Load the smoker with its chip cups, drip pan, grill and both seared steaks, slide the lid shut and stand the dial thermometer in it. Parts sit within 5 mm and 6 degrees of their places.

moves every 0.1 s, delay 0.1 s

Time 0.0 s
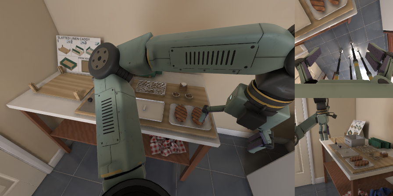C543 R557577294498599511583508444120e478541322

hold
B501502497
B505508488
B509515477
B514522466
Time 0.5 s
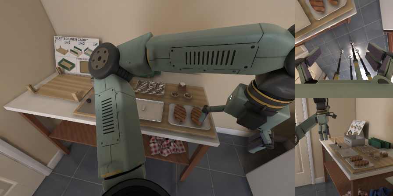C543 R556577294498599511583508444120e478541322

B518528457
B521533450
B524536445
B525537442
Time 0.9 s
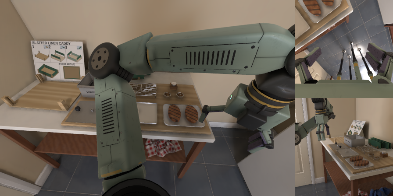C543 R557577294498599511583508444120e478541322

B525537443
B524536444
B521533450
B518528457
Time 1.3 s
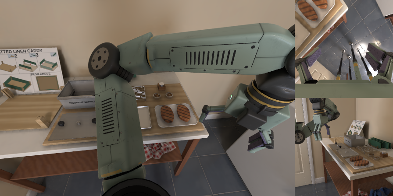C543 R557577294498599511583508444120e478541322

B514522465
B510516475
B506509485
hold
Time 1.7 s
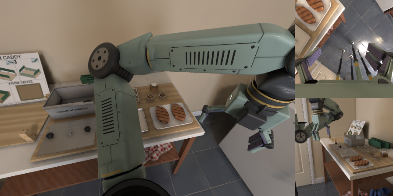C543 R557577294498599511583508444120e478541322

hold
hold
hold
hold
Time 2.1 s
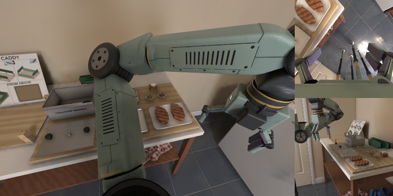C543 R557577294498599511583508444120e478541322

hold
R497502511501498499460
R493504524503495498460
R489507537504492497460
R487509547505491497460e473516499
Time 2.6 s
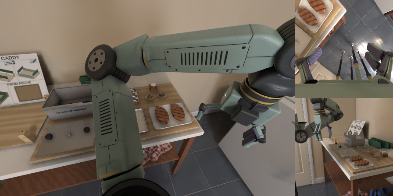C543 R555578301500599514585507449111e471544322

R485510551506490497461e474517498
R485510552507489497500e472505490
R484510554506489497500e472497485
R484509554506489498500
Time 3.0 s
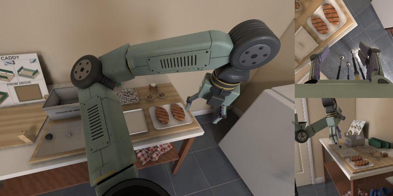C543 R548582324501598521593507463075e459547318

R485509553505490498500
R485510553504489498500
R484510553503489498500
R484510553503489498500
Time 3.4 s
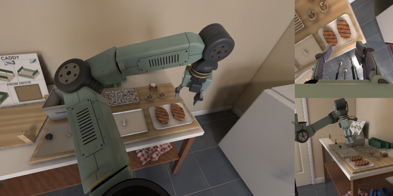C543 R541587347500596527598506479068e454550317

R485511552502489499500e500511504
R486514552501489499500
R486520550500489499500
R486524547499489499500
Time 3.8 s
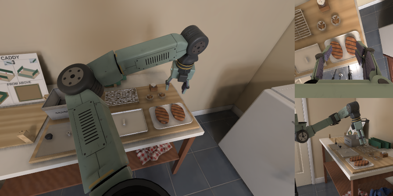C543 R535592369497596527600504496068e455555319

R488531543499489498500
R490536538499489498500
R491540533499489498500
R493540527500490498500
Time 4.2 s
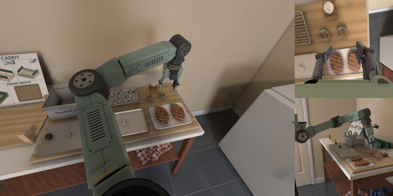C543 R529606387495597523599502512068e458563323

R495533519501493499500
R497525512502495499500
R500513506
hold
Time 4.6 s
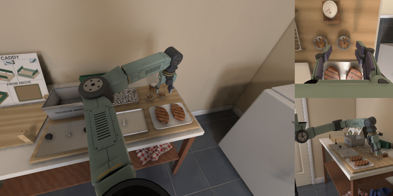C543 R527620394494597523597500522068e459568325

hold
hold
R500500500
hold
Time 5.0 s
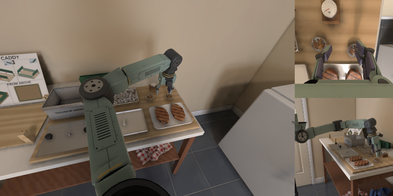C543 R527620395495597524597500522068e459568325

hold
R505500499500499500500
R512500497
R521501495
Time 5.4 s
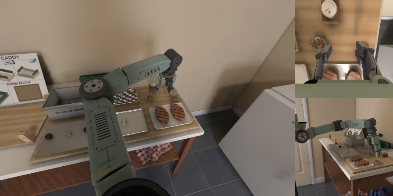C543 R529620394495597524597500523068e461568326

R527501493
R525501493
R519501495
R511500498
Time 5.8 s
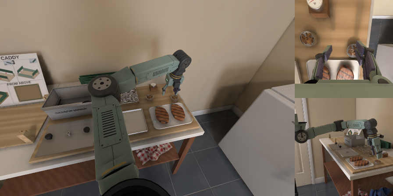C543 R539620391494597524597500523068e467568328

R504500499
hold
hold
R508500498
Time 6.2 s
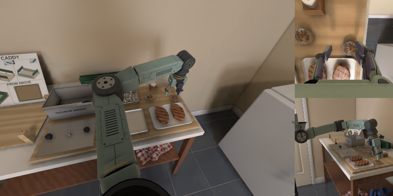C543 R541620391494597524597500523068e468568328

R515502496e510503504
R514509497e511507505
R508516500e505511503
R504518501e502511502
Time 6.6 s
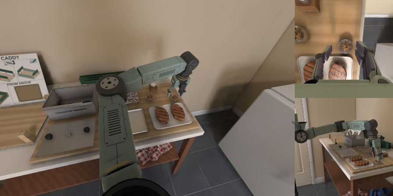C543 R546623390494597524597500523068e471571330

R501515501e500508501
R500508501e499504500
hold
R500500500
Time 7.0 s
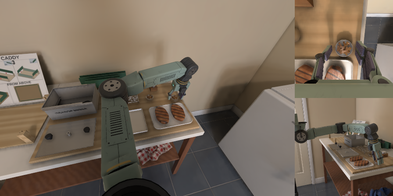C543 R546628390494597524597500523068e472573330

hold
R500500500500500500460
R500500500500500500460
R500500500500500500460
R500500500500500500460
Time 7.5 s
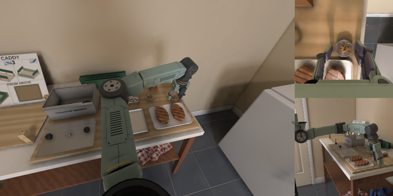C543 R546628390494597524597500523057e472573330

R500500500500500500460
R500500500500500500460
R500500500500500500490
R500500500500500500490
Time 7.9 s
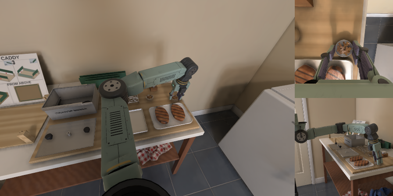C543 R546628390494597524597500523048e472573330

R500498500500500500490
R500490500
R498480500
R488469499
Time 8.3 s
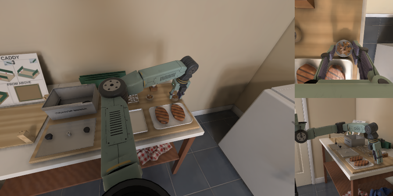C543 R546624390495597524597500523048e471571330

R475464497
R461471495499500500500
R452484495
R446491495
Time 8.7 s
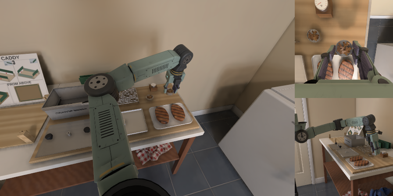C543 R530612389495597524597500523048e459565324

R446492494
R446492493
R446492494
R446492494
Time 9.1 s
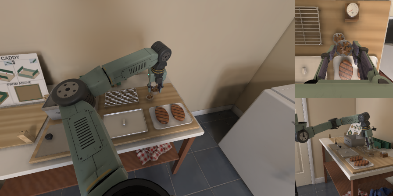C543 R506608386495597524597500523048e442564313

R445492494e469504473
R446492494
R446492494
R447492494
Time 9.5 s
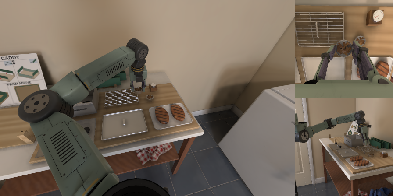C543 R482605383495597523597500523048e429565301

R446492494
R445493494
R445493494
R446493494
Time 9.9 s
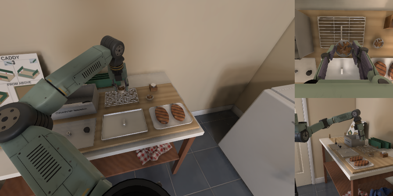C543 R458601380495597523597500523048e421566289

R446494494
R444496493
R444497493
R446498494e492507484
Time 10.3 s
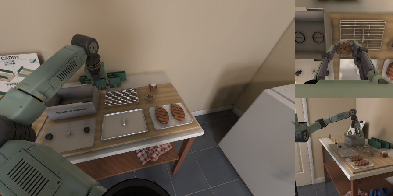C543 R437600378495597523597500523048e417566281

R445499494
R445501494
R445501494
R445501493
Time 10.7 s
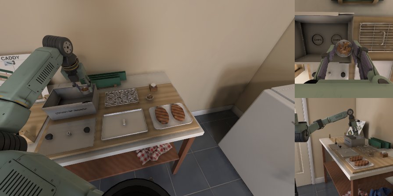C543 R413600375495597523597500523048e414568275

R446501493
R451501494
R457501496
R467501497
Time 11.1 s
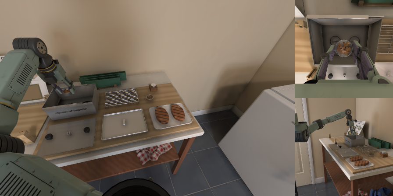C543 R389600372495597523597499523048e414568274

R475500497
R487500499
R496500500
hold
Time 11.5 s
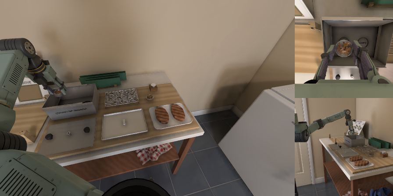C543 R382600371495597523597500523048e414568275

hold
R500508501
R500519501
R500531501
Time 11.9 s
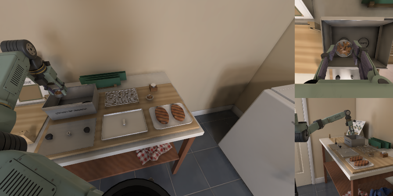C543 R382604371494597523597500523048e414570275

R500537502
R500540501
R500536501
R500528500
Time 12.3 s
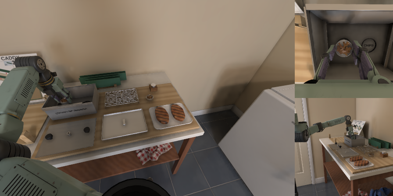C543 R382621372494597523597500523048e412578273

R501519500
R500512500
R500509499
R500504500
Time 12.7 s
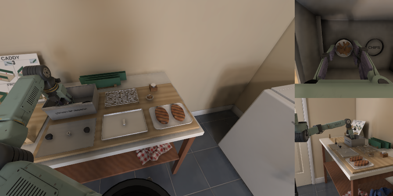C543 R382627372494597523597500523048e412582272

R500501500
hold
hold
R500500500500500500520
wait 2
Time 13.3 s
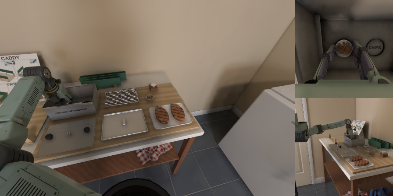C543 R382627372495597523597500523051e412582272

hold
hold
hold
R500496500
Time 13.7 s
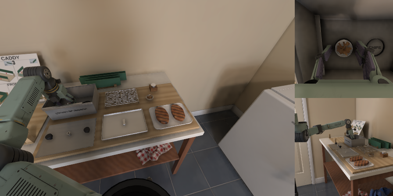C543 R382627372494597523597500523068e412582272

R500487500
R500474500
R500462500
R504455501
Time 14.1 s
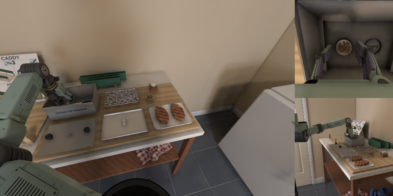C543 R382622372494597523597500523068e412579273

R510455502e505480506
R523463504503500501500
R538481506509500502500
R548493508513500503500
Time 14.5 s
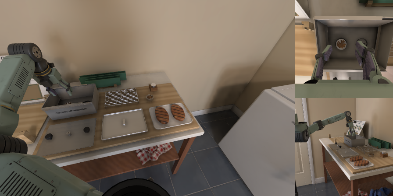C543 R389602373493596527597500523068e412570271

R552498509515500503500
R552500509514500502500
R552500509513501502500
R553500509512501502500e498513495
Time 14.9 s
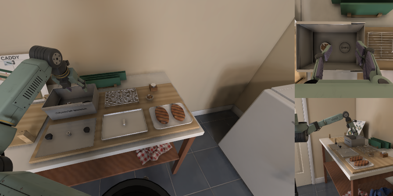C543 R411601377488588546597501523068e410575262

R553501508511501502500
R551501508508500501500
R552502508506500500500
R553503508
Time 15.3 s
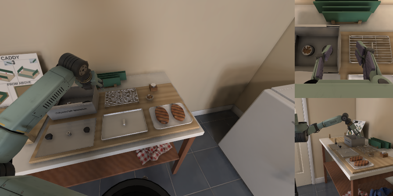C543 R434601381486580559597500523068e410578265

R551504508
R551505508498501500500
R552506507496501499500
R552507507494500498500
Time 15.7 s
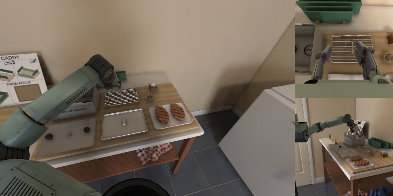C543 R456603384486580559597500523068e415575278

R552508507491500498500
R551508507489500498500
R552508506488500497500
R552508506487500497500
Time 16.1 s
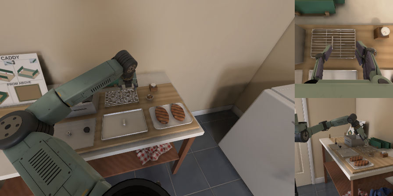C543 R479606387489588547597500523068e426570297

R552508507486501497500
R548512506486500496500
R539521504489500497500
R529526503492500498500
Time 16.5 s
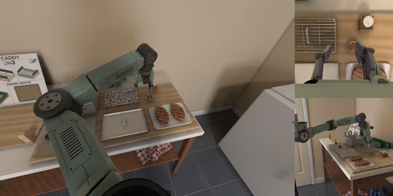C543 R498610389493595530597500523068e437569310

R514525502e510515510
R503518500
hold
R500501500
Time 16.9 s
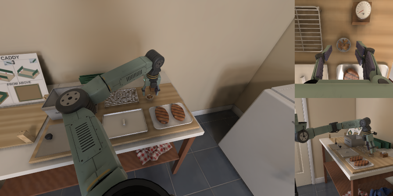C543 R506620390494597523597500523068e443574316

hold
hold
R500508501
R499516502
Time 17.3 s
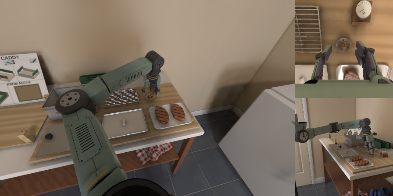C543 R506622391494597523597500523068e443575316

R499518503
R499515502
R500509501
hold
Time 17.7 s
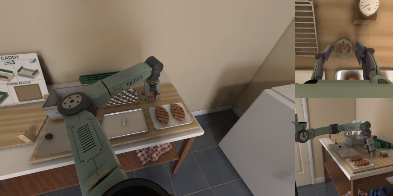C543 R506628391494597523597500523068e443578316

hold
hold
R500500500500501500460
R500500500500501500460
R500500500500500500460
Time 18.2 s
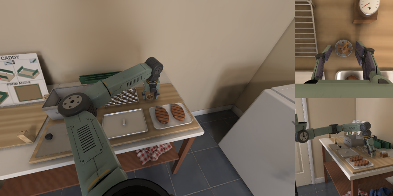C543 R506628391494597524598500522062e443578316

R500500500500500500460
R500500500500500500460
R500500500500500500490
R500500500500500500490
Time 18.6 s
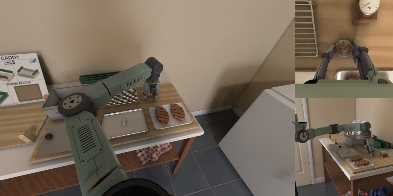C543 R506628391494597524598500522048e443578316

R500500500500500500490
R500495500
R500486500
R494475499
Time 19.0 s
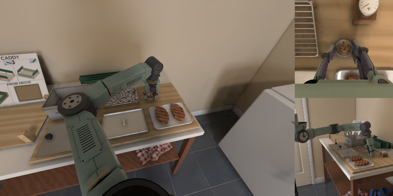C543 R506626391494597524598500522048e443578316

R485465498
R472465496
R459474495
R450482493
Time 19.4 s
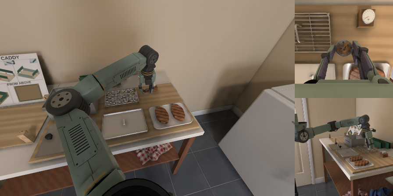C543 R494612390495597524598500522048e437570310

R447486493e475501475
R447487493e477501475
R448488493
R449488493
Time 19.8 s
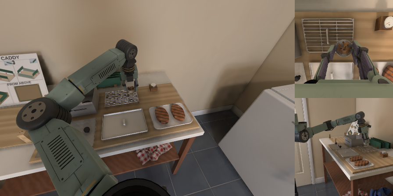C543 R471606387495597524598500522048e427570299

R448488493
R448489493
R448491493
R447492493
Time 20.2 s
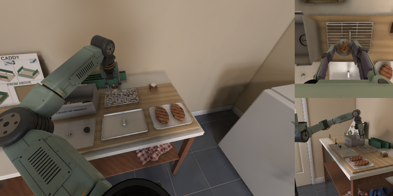C543 R448601383495597524598500522048e420569288

R448494493
R447497493
R447499493
R450500493e494506488
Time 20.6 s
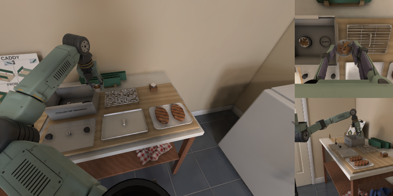C543 R425600380495597524598500522048e416569281

R455501493e495505490
R464502495
R471501496
R481501498
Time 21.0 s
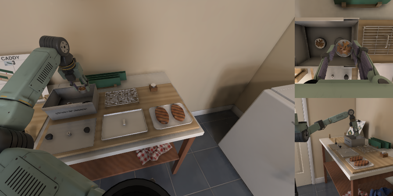C543 R408600378495597523598500522048e415571278

hold
R499500500
hold
hold
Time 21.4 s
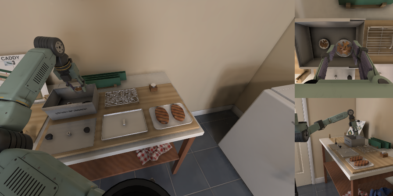C543 R406601377494597524598500522048e415570278

R500509500
R500519500
R500530499
R499537499
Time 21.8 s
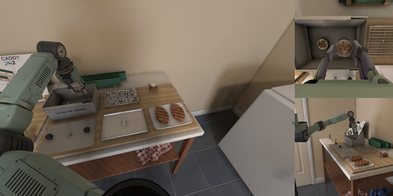C543 R406608377494597524598500522048e414574276

R499540500
R500538500
R501528500
R500519499
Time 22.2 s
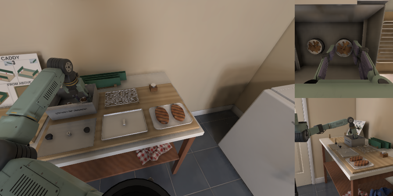C543 R406624377494597524598500522048e413582274

R500512500
R500509500
R500504500
hold
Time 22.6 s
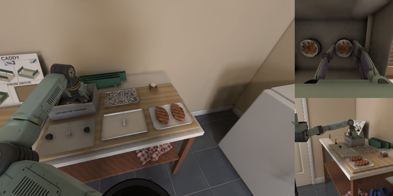C543 R406628377495597524598500522048e413584274

hold
R500501500500500500520
hold
hold
hold
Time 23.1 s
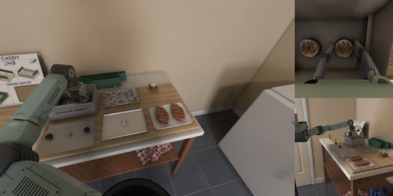C543 R406628377494597524598500522058e413585274

hold
hold
R500495500
R500487500
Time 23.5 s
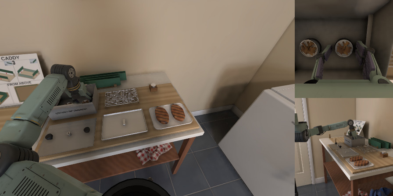C543 R406628377494597524598500522068e413584274

R500475500
R500464500
R502456499
R507453496
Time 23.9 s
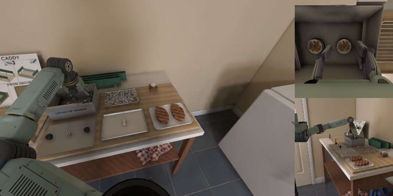C543 R406615377494597524598500522068e413576275

R517462491503500500500e498487492
R531478484508500502500e492501476
R540492478511500503500e489510465
R544498476512500502500e490515464
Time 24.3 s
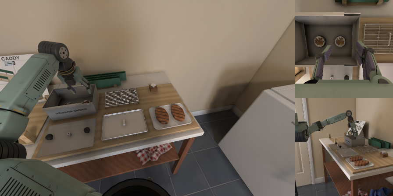C543 R416601372492595531597501522068e411574266

R545499475512500502500
R544500475509500501500
R545502475506501500500
R545505476
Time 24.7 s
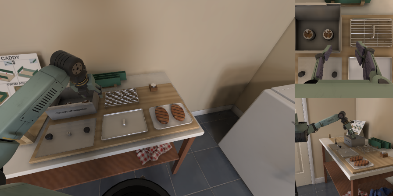C543 R435601361489588546597501523068e408579255

R545508475499500499500
R544510475495500498500
R544513475492500498500
R544516475490500497500
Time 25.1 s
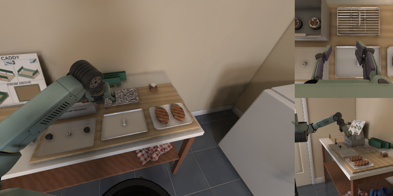C543 R454604350490589544597500523068e408577256

R540521477489500497500
R531527482490500497500
R522530487493501498500
R511526494
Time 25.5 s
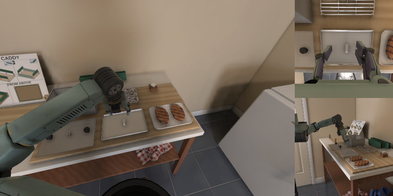C543 R470614341493595531597500523068e410578263

R503518498
hold
R500502500
hold
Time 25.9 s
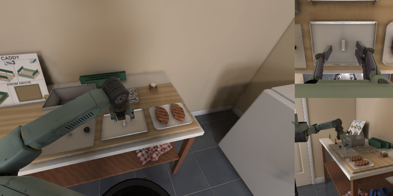C543 R472620340493595530598500522068e410580263

hold
R499508502500499500464
R497516503
R498519503
R499515503e500512500
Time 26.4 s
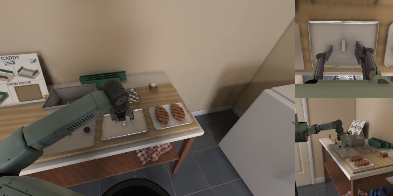C543 R471625341493595530597500523059e409582263

R500509502
R500503500
hold
hold
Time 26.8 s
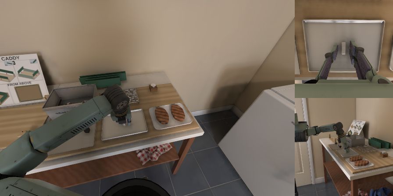C543 R471629342493595530597500523032e410585263

R500500500500500500468
hold
hold
hold
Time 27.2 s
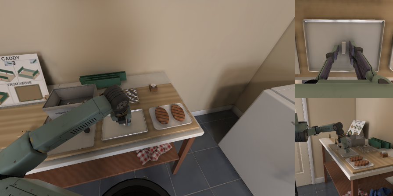C543 R471629342493595530597500523023e410585263

hold
hold
hold
hold
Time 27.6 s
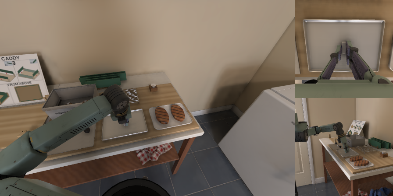C543 R471629342493595530597500523012e410585263

R500498500
R500490500
R500479500499500500500
R500465500498500500500
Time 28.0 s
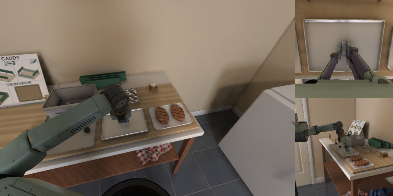C543 R471626342493595530597500523012e410584263

R500454501497500499500
R498448501497500499500
R493449503497500499500e505459499
R479457509497500500500e503464492
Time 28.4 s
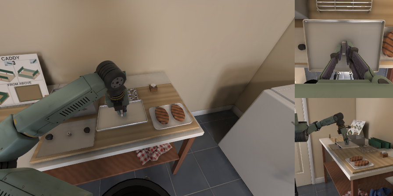C543 R470603342495597525597500523012e411568266

R465470515498500500500e502482493
R455485520498500499500e499496493
R451496522497500499500e500489490
R449500522497500500500e501489494
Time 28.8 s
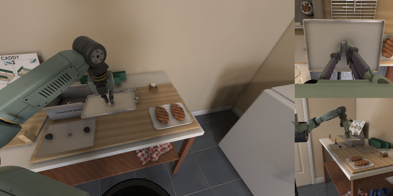C543 R452595350497598520597499522012e412562263

R449499521498500501500
R449500521498500501500
R450501522498499500500
R449501522498499500500
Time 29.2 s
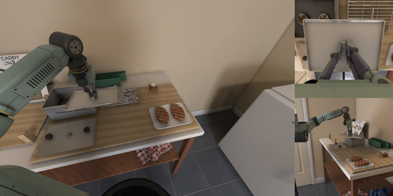C543 R430595359497599516597499522012e412562265

R449500522498500501500
R450500522498500501500
R451500521498500501500
R455501519498500501500
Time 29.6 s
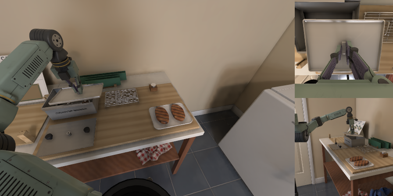C543 R408595369499599512598499522012e416561275

R461501517
R471505513499500501500
R481509509
R491507505
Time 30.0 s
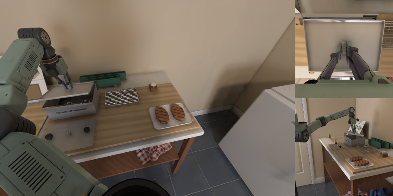C543 R395597374499599510598499522012e420561285

hold
hold
hold
R500507500
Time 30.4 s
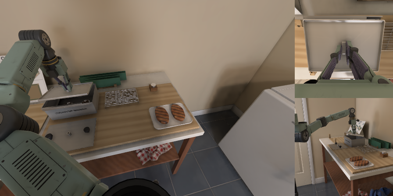C543 R394598375498599510598500522012e420561285

R500515500500499501500
R500519502
R499519503
R500520502
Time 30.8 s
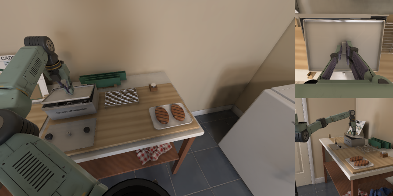C543 R394605376497599510597500523012e419565284

R500521500
R500519498505500501500
R500517497510500502500
R500515496513500503500
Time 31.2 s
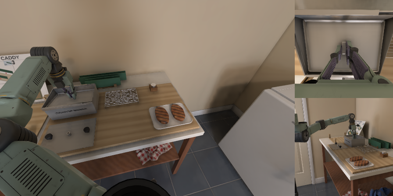C543 R394614375495598517597501523012e415571277

R501514497513500502500
R502511498509500501500
R501509499
R500506499
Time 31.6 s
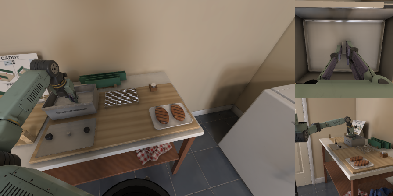C543 R394619374493595530597500523012e411577267

hold
hold
hold
R501500500500500500518
hold
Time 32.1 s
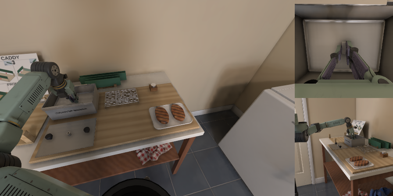C543 R394620374493595530597500523012e411577267

R500500500
hold
hold
hold
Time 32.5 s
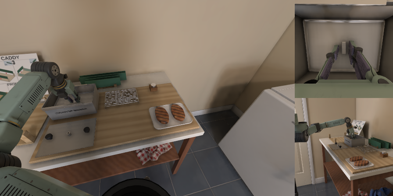C543 R394620374493595530597500523030e411577267

R500498500
R500490500
R500480500
R501466500
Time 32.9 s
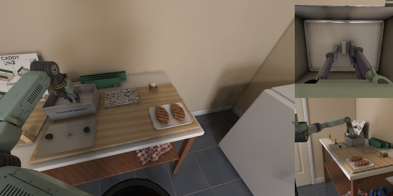C543 R394617374493595530597500523030e411575268

R505457501
R521463504504500501500e501488499
R538477508509500502500e498497492
R548489510512500503500e496504485
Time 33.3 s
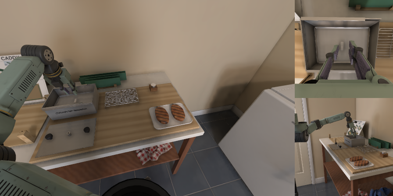C543 R400602375492594534597500523030e411569267

R553495511514501503500
R554499511513501502500
R554500511511500502500
R554501510509500502500
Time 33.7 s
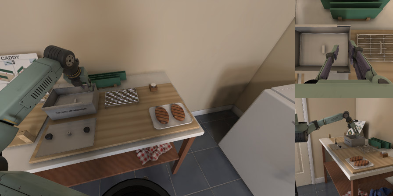C543 R420599380488586550597500523030e410571264

R554502510507501501500
R554504510505501500500
R553509510503501500500
R547517509502501500500
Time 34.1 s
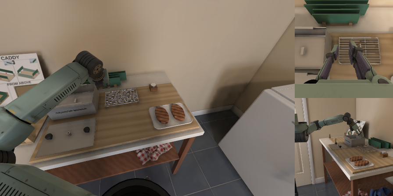C543 R447600384486579560597500523030e413570272

R538525507502500500500
R523527504503500501500
R510525501504501501500
R502514500
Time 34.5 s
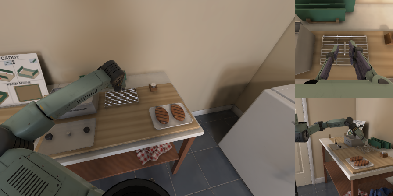C543 R460611387485577563597501522030e414575277

R499505500
hold
hold
R499506503
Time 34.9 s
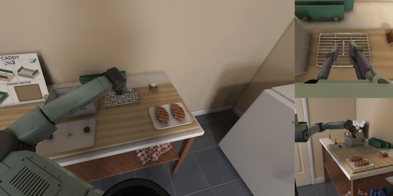C543 R461613387486576564598500522030e414576277

R498512506500499500500
R498516507
R498516506
R498514505
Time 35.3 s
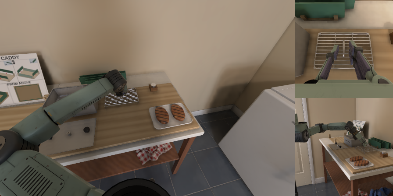C543 R460619389485576564597500523030e414579279

R499512504
R500506503
R500502501
hold
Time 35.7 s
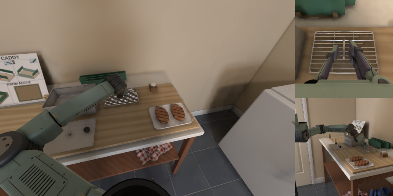C543 R459623391485576564597500523030e415581280

hold
R500500500500500500470
hold
hold
hold
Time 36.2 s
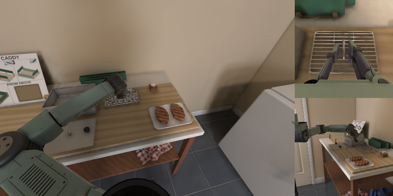C543 R459623391485576564597500523019e415581280

hold
hold
hold
hold
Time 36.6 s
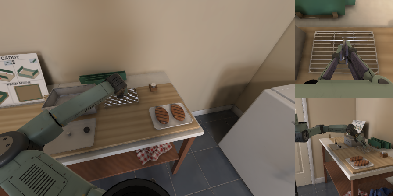C543 R459623391485576564597500523005e415581280

R500498500
R500490500
R500479500
R500464500
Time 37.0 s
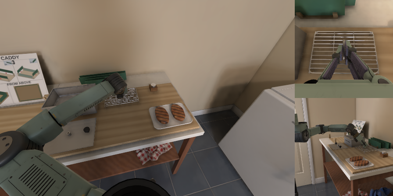C543 R459620391485576563597500523005e415579279

R499452500
R492449498
R482454495
R466469491
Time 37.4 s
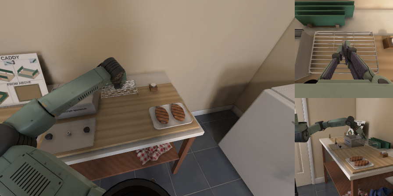C543 R457600390485576563597500523005e415569278

R453484488
R446495486
R446499485
R446501485
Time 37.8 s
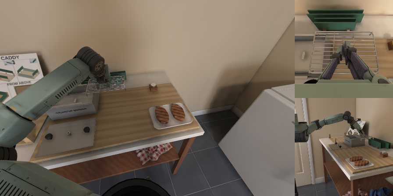C543 R437594385486576564597500522005e411571264

R446501485
R447501486
R447501486
R451501487
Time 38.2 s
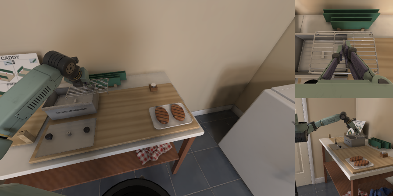C543 R413594379485576564597500522005e408575253

R459501488
R467500491
R476500494
R486500496
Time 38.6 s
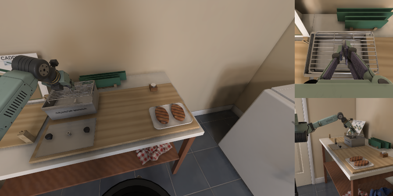C543 R397595374486576564597500522005e408577249

hold
hold
hold
R501508500
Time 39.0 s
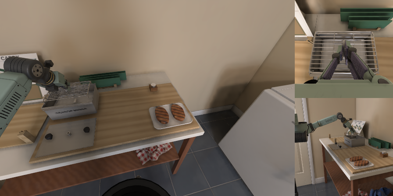C543 R394595373485576564597500523005e408577248

R500517500
R500525501500499500500
R501529500
R501527500
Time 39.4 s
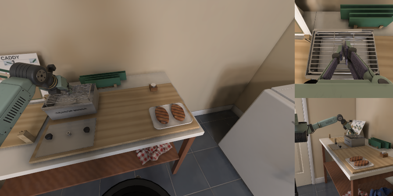C543 R394604374485576563597500523005e408582247

R500523499
R500517499
R500512500
R500505500
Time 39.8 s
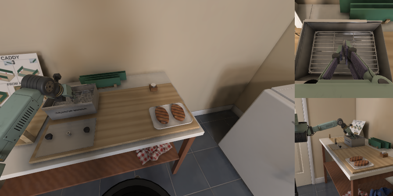C543 R395613373485576563597500523005e408587246

R500501500
hold
hold
R500500500500500500540
R500500500500500500540
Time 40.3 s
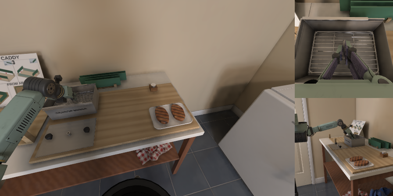C543 R394614373485576563597500523006e408587246

R500500500500500500540
R500500500500500500540
R500500500500500500540
R500500500500500500540
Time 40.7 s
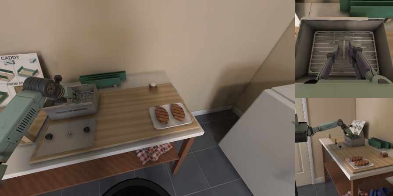C543 R394614374484576564597500523036e408587246

R500500500500500500540
R500500500500500500533
hold
hold
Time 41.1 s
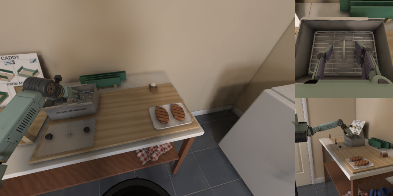C543 R394614374484576564597500523067e408587246

hold
hold
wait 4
R500495500
R500486500
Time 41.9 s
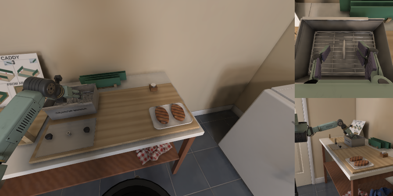C543 R394614373485576563597500523078e408587246

R505476499
R513468498
R527471497
R541484496501500500500
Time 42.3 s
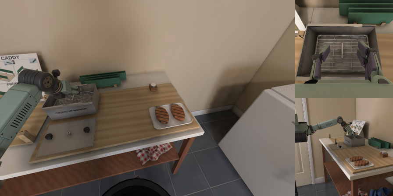C543 R397604373485576564597500523078e408582247

R551495495
R552499494501501500500
R553500494502501500500
R553500494502501500500
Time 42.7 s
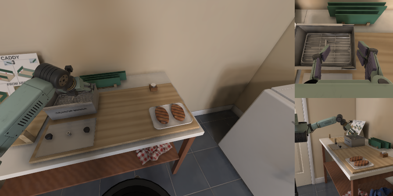C543 R420600371484574565597500523078e408578246

R554501494501501500500
R554501494501501500500
R554501495501501500500
R553502495
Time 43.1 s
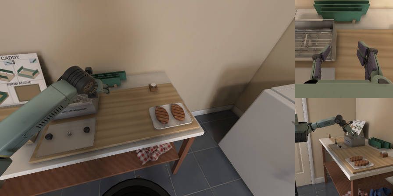C543 R443600368484572567597500522078e408575252

R553503494
R553503494500501500500
R553504494
R552504494
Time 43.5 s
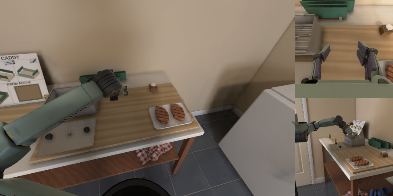C543 R467601365485572568598500522078e411571265

R553505494
R552505494
R552504494499501499500
R553504494
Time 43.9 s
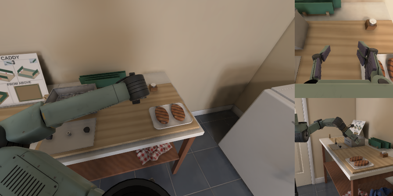C543 R490603363485572568598500521078e419566285

R553505494498501500500
R553505494498501500500
R552504494498501499500
R552504494498501499500
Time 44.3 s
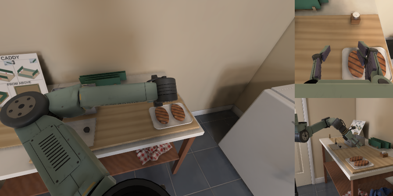C543 R513605360486574566598500520078e435561306

R552504494498501500500
R553505494498500500500
R549509494498500499500
R544517494499501499500
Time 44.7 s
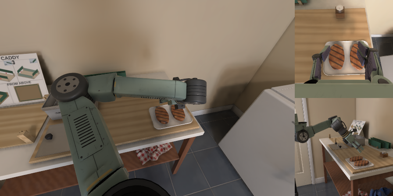C543 R536607358486576564598501520078e456559321

R530523496499501499500
R514524498
R503519500
R500509500500501500500
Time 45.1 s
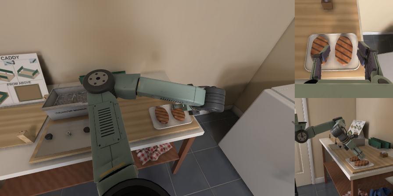C543 R546617356487577563598500520078e464563326

hold
hold
R500500500
R500504501
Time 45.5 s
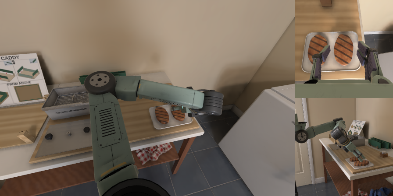C543 R546618356488577563598500519078e464563326

R499509503
R498513505
R498515506
R499514505
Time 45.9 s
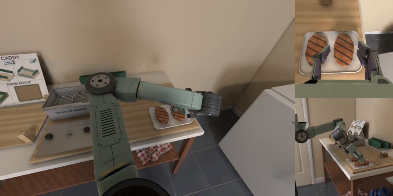C543 R546622358488577563598500519078e464566327

R499512504
R500508503
hold
R500501500
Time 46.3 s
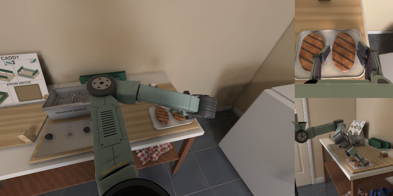C543 R546627359488577563598500519078e464568327

hold
hold
R500500500500500500489
hold
hold
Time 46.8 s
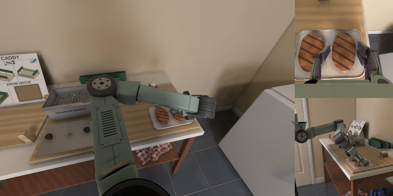C543 R546627359488577563598500519074e464568327

hold
hold
hold
R500495500
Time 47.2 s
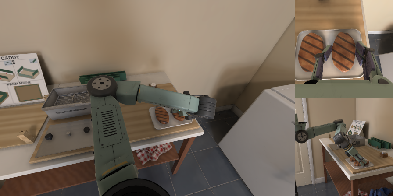C543 R546627359488577563598500519069e464568327

R500485500500500499497
R493474500
R482465501500499500500
R468467503
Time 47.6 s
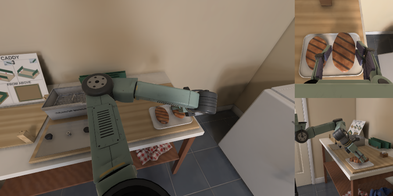C543 R542617359488577563598500519069e459563324

R455477504
R446487504
R445491504
R446492504
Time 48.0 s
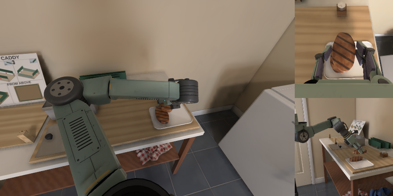C543 R521609361488577563598500519069e439561309

R445492504
R446492504
R444491505500499501500
R444491505
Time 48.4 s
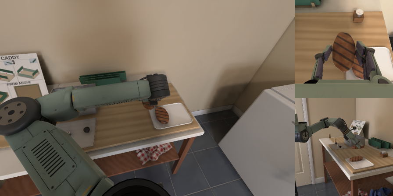C543 R497606363487577563598500520069e421564289

R445491504
R445492504500499500500
R446492504
R445492504
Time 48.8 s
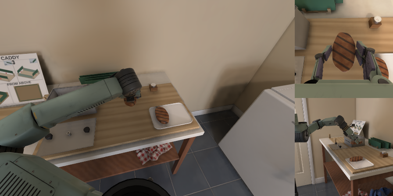C543 R472602365487577563598500521069e412569269

R446493504
R443493504
R446495504500499500500
R445496504
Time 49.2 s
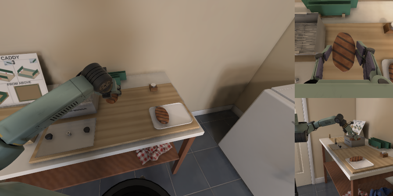C543 R449599366487577563598500521069e409573255

R444497504
R444498504501499501500
R446499504
R445501504
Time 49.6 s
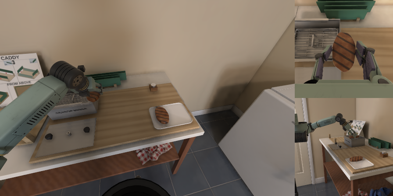C543 R424599368486577563598500522069e408577247

R444501504
R444501503
R445500503
R448500504500499500500
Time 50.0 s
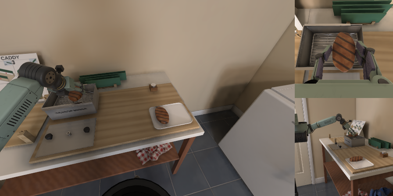C543 R399599370486577563598500522069e408580245

R455501504
R462500503
R470500502
R481499501
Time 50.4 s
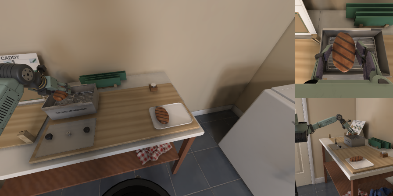C543 R382600371486577562598500522069e408581248

R492499501
hold
hold
hold
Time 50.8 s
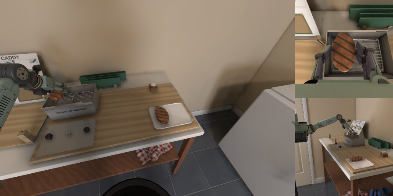C543 R380600371486577563598500522069e408580249

R500509499
R500519499
R500525500
R500526500
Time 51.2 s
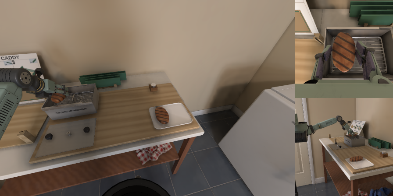C543 R380607371486577562597500522069e408584248

R500520500
R500514500
R500506500
hold
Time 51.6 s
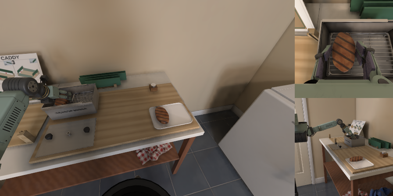C543 R380613371486577563597500522069e408588247

hold
R500500500500500500508
hold
hold
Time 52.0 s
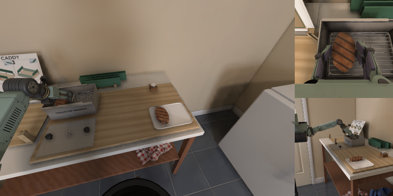C543 R380613371485577563597500522073e408588247

hold
R500498500
R500491500
R502481499
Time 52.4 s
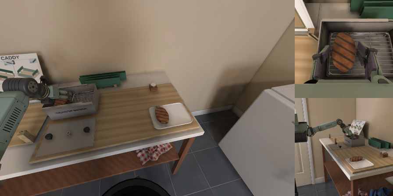C543 R380612371486577563597500522077e408587247

R510471498
R521467497
R536479495501499500500
R548492494502499500500
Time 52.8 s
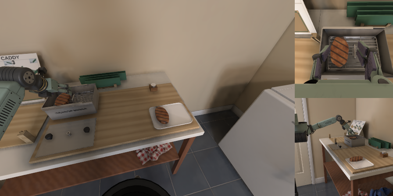C543 R389600370485576563597500523077e408581245

R552499493502500501500e499503490
R555500493502500500500
R555500493502500500500
R554501493501500500500
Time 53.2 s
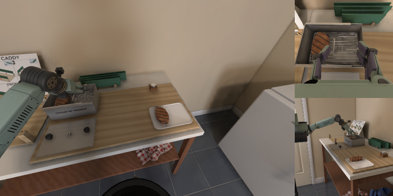C543 R412600367483573566597501524077e408582241

R554501493501500500500
R555500493
R555500493501500500500
R554502493
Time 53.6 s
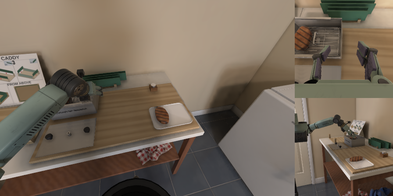C543 R436600364483572567597501525077e408579244

R554503492
R554503492500500499500
R554504493
R554505493499500500500
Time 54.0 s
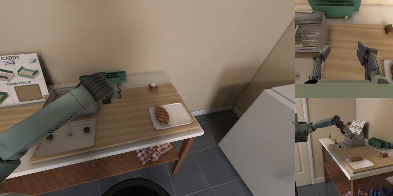C543 R459601360483572567597500525077e408575255

R554505493499499500500
R553506493499499499500
R553506493498500499500
R553506492
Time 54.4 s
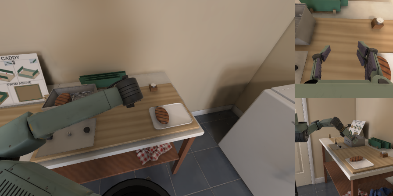C543 R483604357482573566597500526077e414569275

R554506492498500500500
R554506492497500499500
R553506493
R552507493498499499500
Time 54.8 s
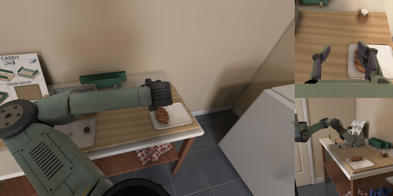C543 R506606354483575564596500526077e428563299

R548514493498499500500e543489543
R540521494498500500500e538481530
R522524497e523487515
R508523499
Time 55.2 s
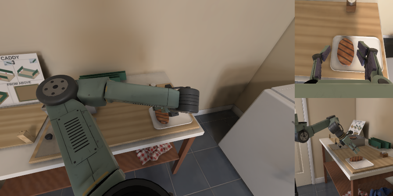C543 R522613352482576562596501527077e442558311

R501515500
hold
hold
hold
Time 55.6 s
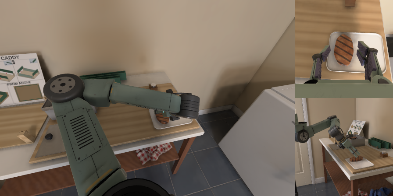C543 R523618352482576562596500527077e445559314

R499506502
R499512505500499499500
R498515506
R498515505
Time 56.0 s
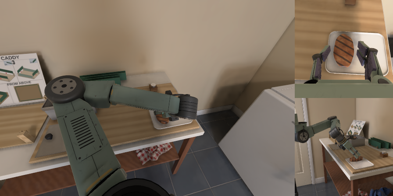C543 R523622353482577562596500528077e444561314

R498513504
R499511504
R500506502
hold
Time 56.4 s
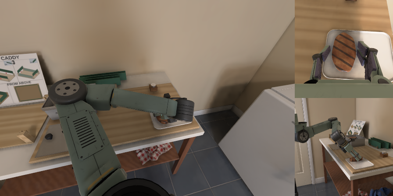C543 R522627355482577562596500528077e444563315

hold
R500500500
R500500500500500500490
hold
R500500500
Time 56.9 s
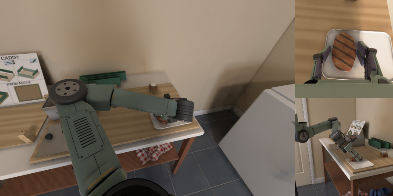C543 R522627355482577562596500528071e444563315

hold
R500499500
R500491500
R497479501500500500496
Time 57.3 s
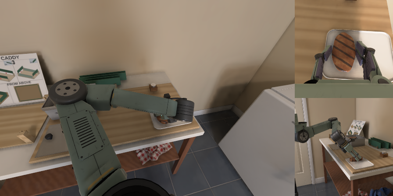C543 R522625354482577562596500528069e444563314

R488468503
R477464505500501500500
R463470508
R452480510
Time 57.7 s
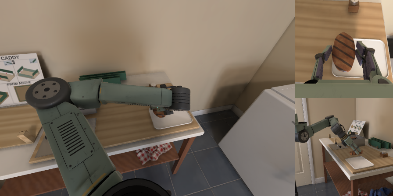C543 R513612357483577562596500527069e434557303

R447487511
R445489511500501500500
R447490510
R446489511
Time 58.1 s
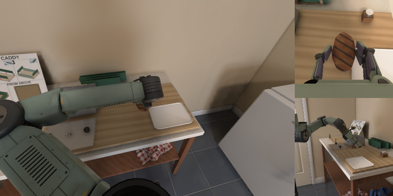C543 R489606361484577562597499526069e419561282

R447489511501500501500
R445489511
R446490510
R446491511500501500500
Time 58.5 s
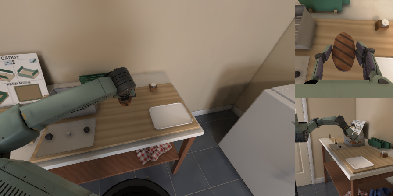C543 R465602366484577562597500525069e412565265

R447492511
R446493511
R446495511
R445497511501500500500
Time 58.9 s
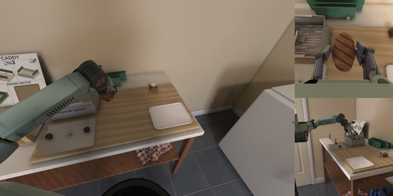C543 R442599371485577562597500524069e409569255

R447499510501501500500
R446500510
R452501510
R459501509
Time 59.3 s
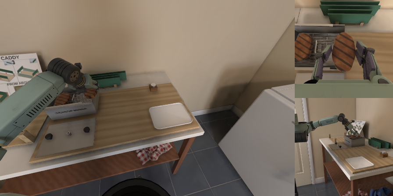C543 R419599375486577562597499523069e408573251

R468501507500500501500
R475501505
R488500502
R496499500
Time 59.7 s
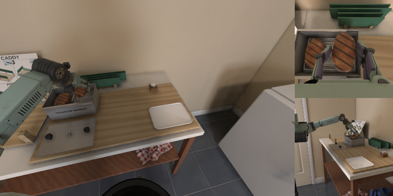C543 R408600378486577562597500523069e408574252

R500499500
hold
R500501500
R501509500
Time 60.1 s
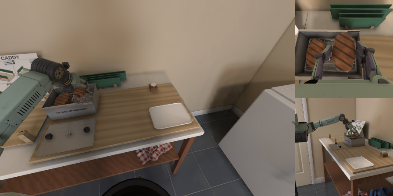C543 R408600378485577562597500523069e408575252

R501519500
R500525500
R500525499
R501520499
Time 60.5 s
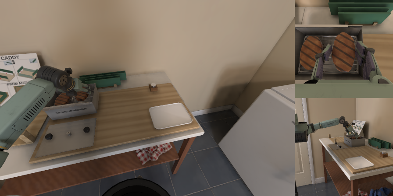C543 R408610378485577562597500523069e408580251

R500514500
R500507500
hold
hold
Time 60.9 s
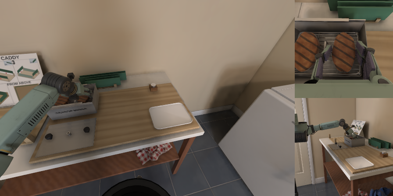C543 R408613378485577563597500523069e408582251

R500500500500500500510
R500500500500500500509
hold
hold
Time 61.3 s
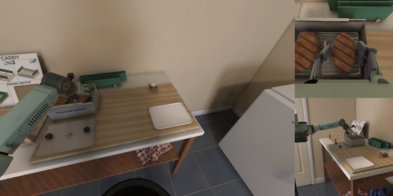C543 R408613378485577563597500523078e408582251

R500495500
R500487500
R500477495
R500469487
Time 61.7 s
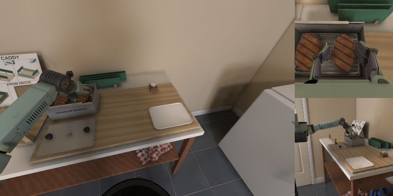C543 R408608377485577563597500523078e408579250

R499471474502500500500
R498484460503500500500
R498495449504500501500
R498500448504500501500
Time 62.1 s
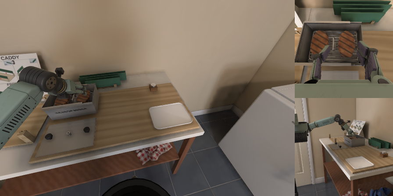C543 R407600361484574566597500523078e408578234

R498503448
R498505448
R498509448499501499500
R499514448497501499500
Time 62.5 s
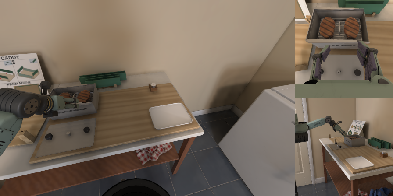C543 R407602338484572567597500523078e414584210

R499521454496500499500
R499529461496500499500
R499531474
R499528488
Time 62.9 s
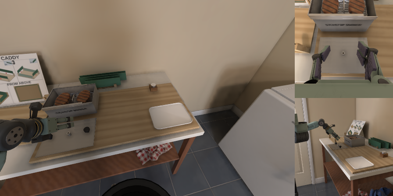C543 R406612322485575565597500523078e423592196

R500521496
hold
hold
R500500500
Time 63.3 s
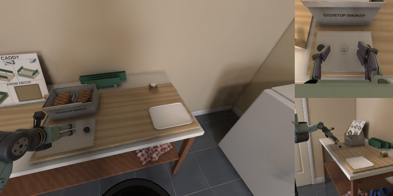C543 R406617321485575564597500523078e424595194

hold
R500504501500500499460
R500510503
R499514505
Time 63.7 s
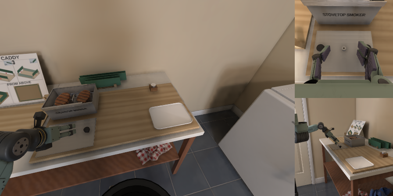C543 R406619321486575564597499523077e424595194

R499516506
R499515506
R499513505
R500509503
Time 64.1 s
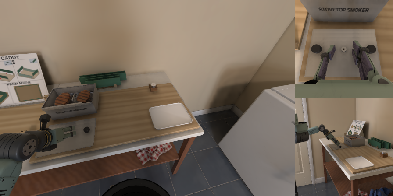C543 R406625323486575564597499523045e423599196

R500504501
hold
hold
R500500500499500500462
hold
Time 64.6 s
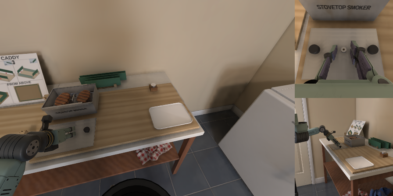C543 R406627324486575564597499523038e423600197

hold
hold
hold
hold
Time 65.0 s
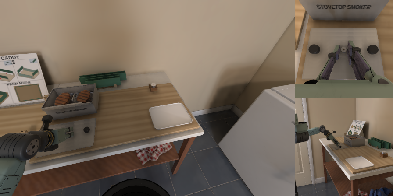C543 R406627324486576564597499523016e423600197

hold
hold
R500498500
R500491500
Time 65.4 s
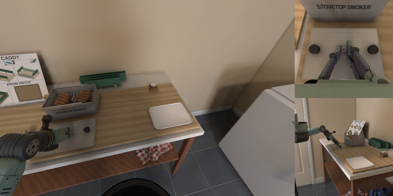C543 R406627324486576563597499523016e423600197

R500480500
R500465500
R500454501
R503450505
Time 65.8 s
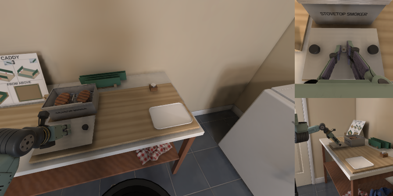C543 R406616324486576563597499523016e421592198

R508452512
R516465526
R523480537
R528491544
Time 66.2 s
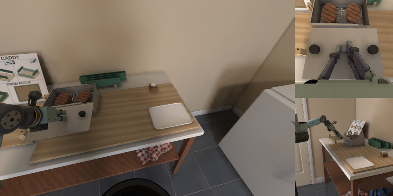C543 R411599332486576563597499523016e414579210

R528497544
R528499544
R528500544
R529500544
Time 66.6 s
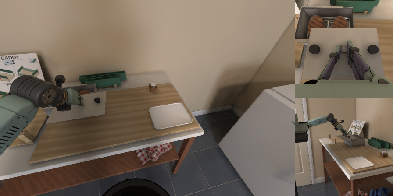C543 R423598352486576563597499523016e409572231

R528500544
R528500544
R528500544
R525500539
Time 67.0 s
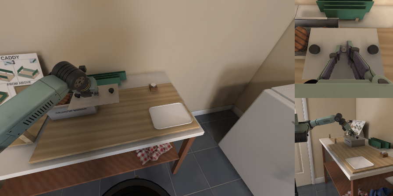C543 R435598371486576563597499523016e409568254

R520501532
R514506523
R509511515
R504508507501500500500
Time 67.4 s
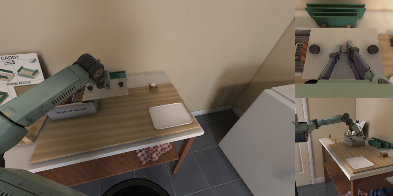C543 R444600384486576563597499523016e412568267

hold
R500499499
hold
hold
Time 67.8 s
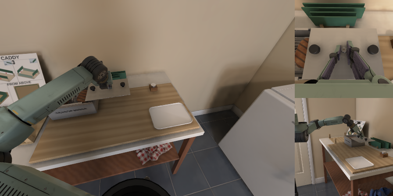C543 R444602385486576564597499523016e412568267

R499504499
R498508499
R494507499
R490503497
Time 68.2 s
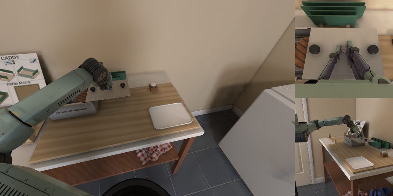C543 R444604385486576564597499523016e411570266

R488500496
R488499497
R485499497
R481499495
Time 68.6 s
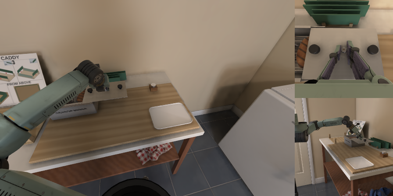C543 R438605384486576564597499523016e410571263

R473499493
R466499492
R462499491
R463500491
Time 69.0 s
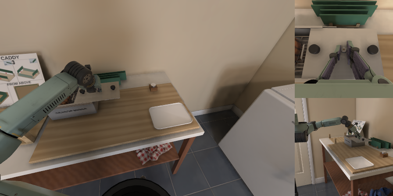C543 R426605381486576564597499522016e409573255

R463500491
R463500491
R462500491
R464500492
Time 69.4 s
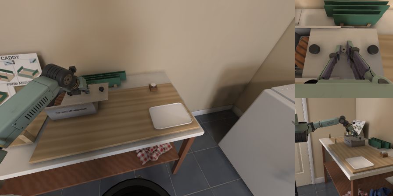C543 R410605377486576564597499522016e408576249

R468500493
R473500494
R480500495
R485500496
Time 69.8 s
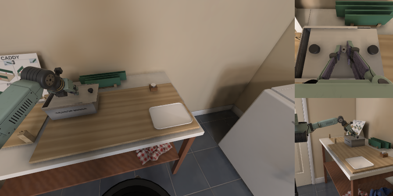C543 R397605374486576564597499522016e408577247

R492500498
hold
hold
R500501500499500500540
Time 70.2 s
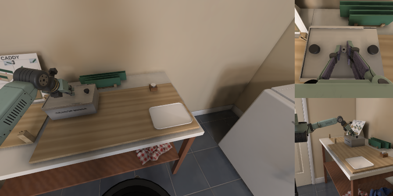C543 R394605374486576564597499523016e408577246

R500501500499500500540
R500500500500500501540
R501500500500500501536
R501500500500500500500
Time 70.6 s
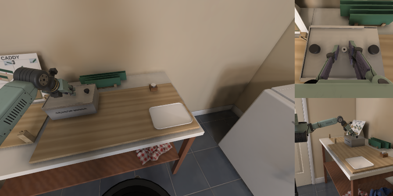C543 R394605374485576563597500523036e408577246

hold
hold
hold
hold
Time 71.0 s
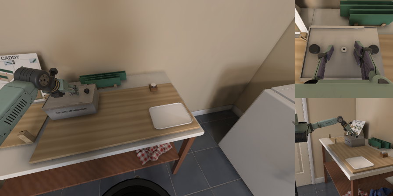C543 R394605374486576563597499523060e408577247

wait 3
R500498500
R500490500
R502480501
R513474505
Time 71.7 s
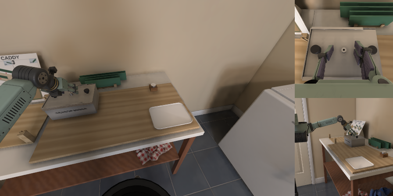C543 R394601374486576563597499523060e408575247

R527474510501500500500
R541486515503500500500
R548497518504500501500
R552503520505500501500
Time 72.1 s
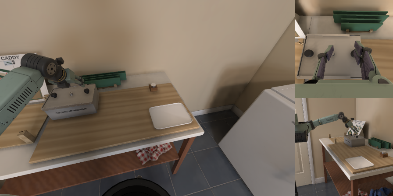C543 R410594380485574566597499523060e409570252

R553503520505500501500
R553504519504501501500
R552504519
R552504519
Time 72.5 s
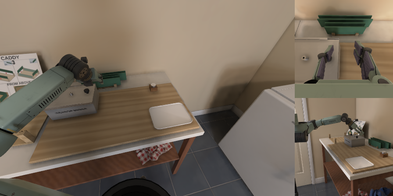C543 R433595388484570570597499523060e410568262

R554504519
R552503519498500500500
R552503519496500499500
R553504519494500499500
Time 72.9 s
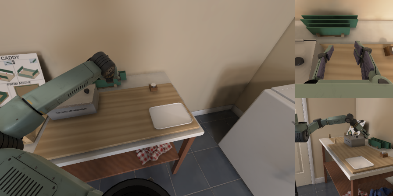C543 R456597397485572568597499522060e417565280

R551504518492500499500
R552504518491500498500
R553504518489500497500
R552504518487500497500
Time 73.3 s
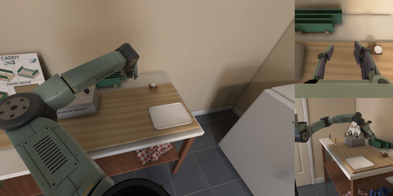C543 R479599405487581557597500523060e430560301

R552504517486500497500
R553505518486500497500
R550508517486500497500
R546517515486501496500
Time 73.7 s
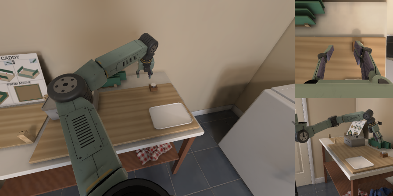C543 R502602413491592537597500523060e453560319

R537526512488501497500
R523529508492500498500
R509525503
R502515501500500500500
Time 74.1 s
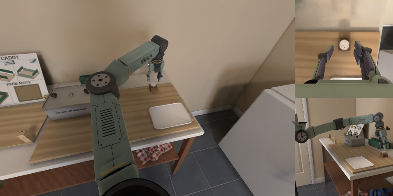C543 R513613416494597525597500523060e465565327

R499505500500500500500
R500500500
hold
R500501500
R499507501
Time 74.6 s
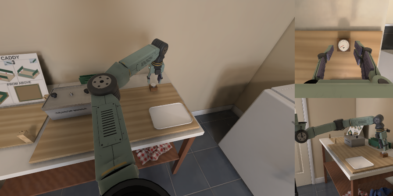C543 R513614416494597525597500523060e465566327

R499514502
R499516502
R500514501
R500508500
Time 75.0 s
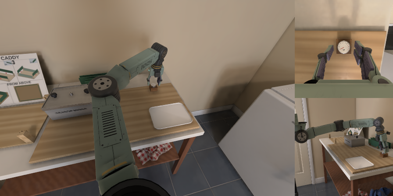C543 R512621417494597525597500523060e465569327

hold
hold
R499500501500500500460
R500500501500500500460
R500500500500500500460
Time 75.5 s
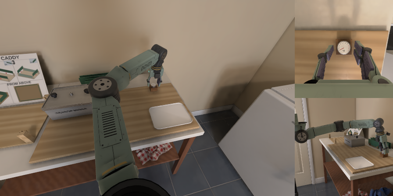C543 R512621417494597525597500523056e465569328

R500500499500500500460
R500500500500500500460
R500500500500500500490
R500500500500500500490
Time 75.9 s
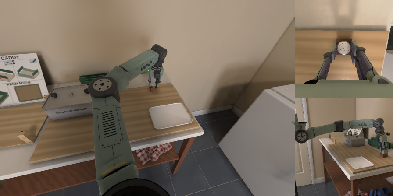C543 R512621417494597525597500523038e465569328

R500500500500500500490
R500498500
R500491500
R500483500
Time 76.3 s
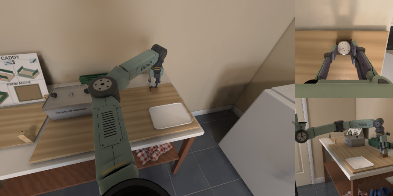C543 R512620417494597525597500523037e465569327

R499476499
R495473498
R480475493
R463479487
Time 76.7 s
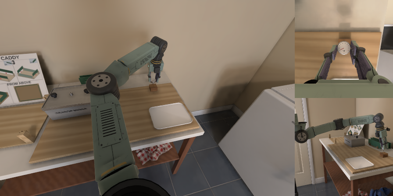C543 R508609415494597525597501523037e463563325

R455483484
R452486483
R451488482
R450487482
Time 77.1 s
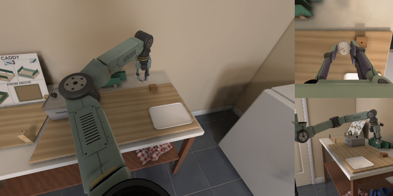C543 R488602408494597525597500522037e447560315

R451487483
R452487483
R451487482
R451487482
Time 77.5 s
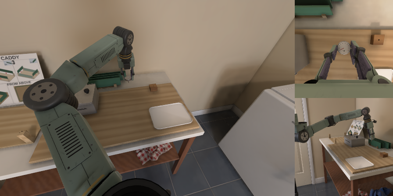C543 R467597400494597525597500522037e435558304

R451488483e479501476
R451489483
R451491483
R451491482
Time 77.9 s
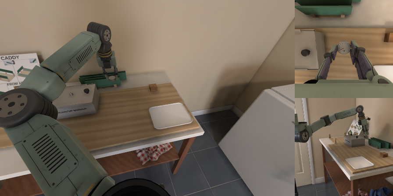C543 R445592392494597525597500522037e426558293

R450493482
R450495482
R449498482
R450499482
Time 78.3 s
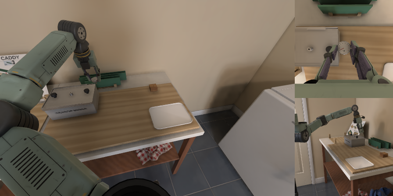C543 R423589384494597525597500522037e420558283

R450500482
R451500483
R456500485
R462502486
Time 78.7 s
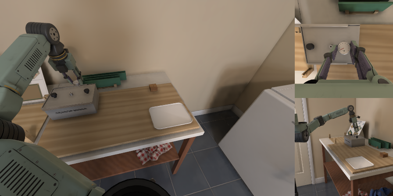C543 R402589377495597525597500522037e417559277

R474509491
R485514495
R494510498
hold
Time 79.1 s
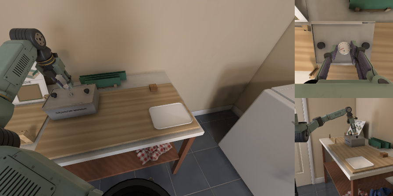C543 R394594374494597525597500522037e415562274

hold
R500503500
R499506500
R499507500
R500507500
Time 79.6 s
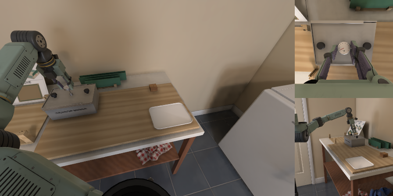C543 R394595374494597525597500522037e415563274

R500510499
R500512499
R500512500
R500511500
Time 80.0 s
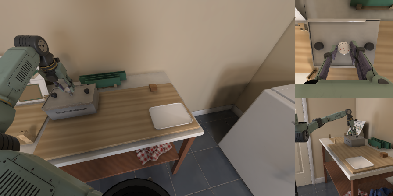C543 R394600374494597525597500523037e414565273

hold
R500502500
hold
hold
R500501500499500500526
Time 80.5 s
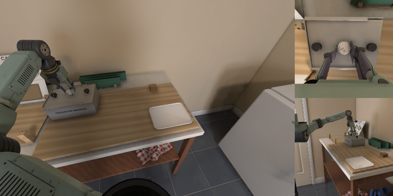C543 R394602374494597525597500523037e414566273

hold
R500501500500500500500
hold
hold
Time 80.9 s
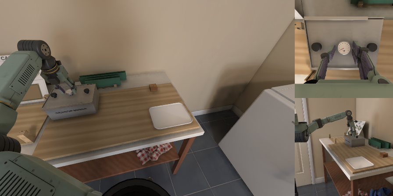C543 R394602374494597525597500523058e414566273

hold
hold
hold
R500496499501500500500
R501489498504500501500
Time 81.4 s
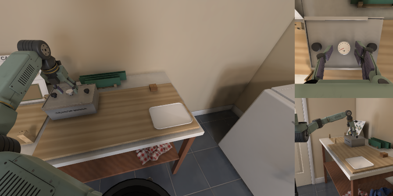C543 R394601374494597525597500523064e414566273

R502482494508500502500
R502475488511500502500e491503470
R503474482513500503500e490506461
R505476477514500503500e491506454
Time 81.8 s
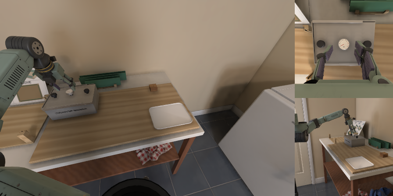C543 R395592369490591540597501523063e410567260

R506478474514500503500
R506479472514501502500
R505482475513501502500
R504486481510500502500
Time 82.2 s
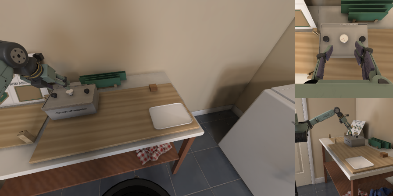C543 R398582357486580558597501522064e408571239

R503492488506500501500
R501496495
hold
hold
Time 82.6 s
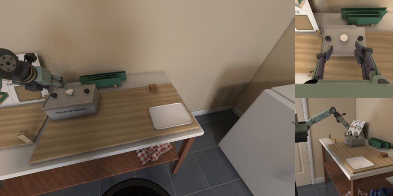C543 R398580354485577563597500523063e409573234

hold
hold
hold
hold
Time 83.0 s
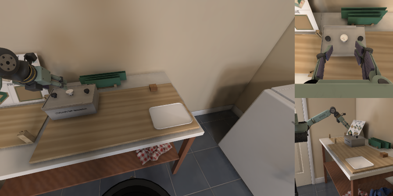C543 R398580354485577562597500523064e409573235

hold
hold
hold
hold
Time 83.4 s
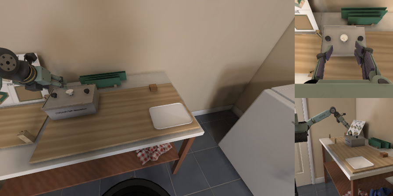C543 R398580354485577562597500523064e409573235

done
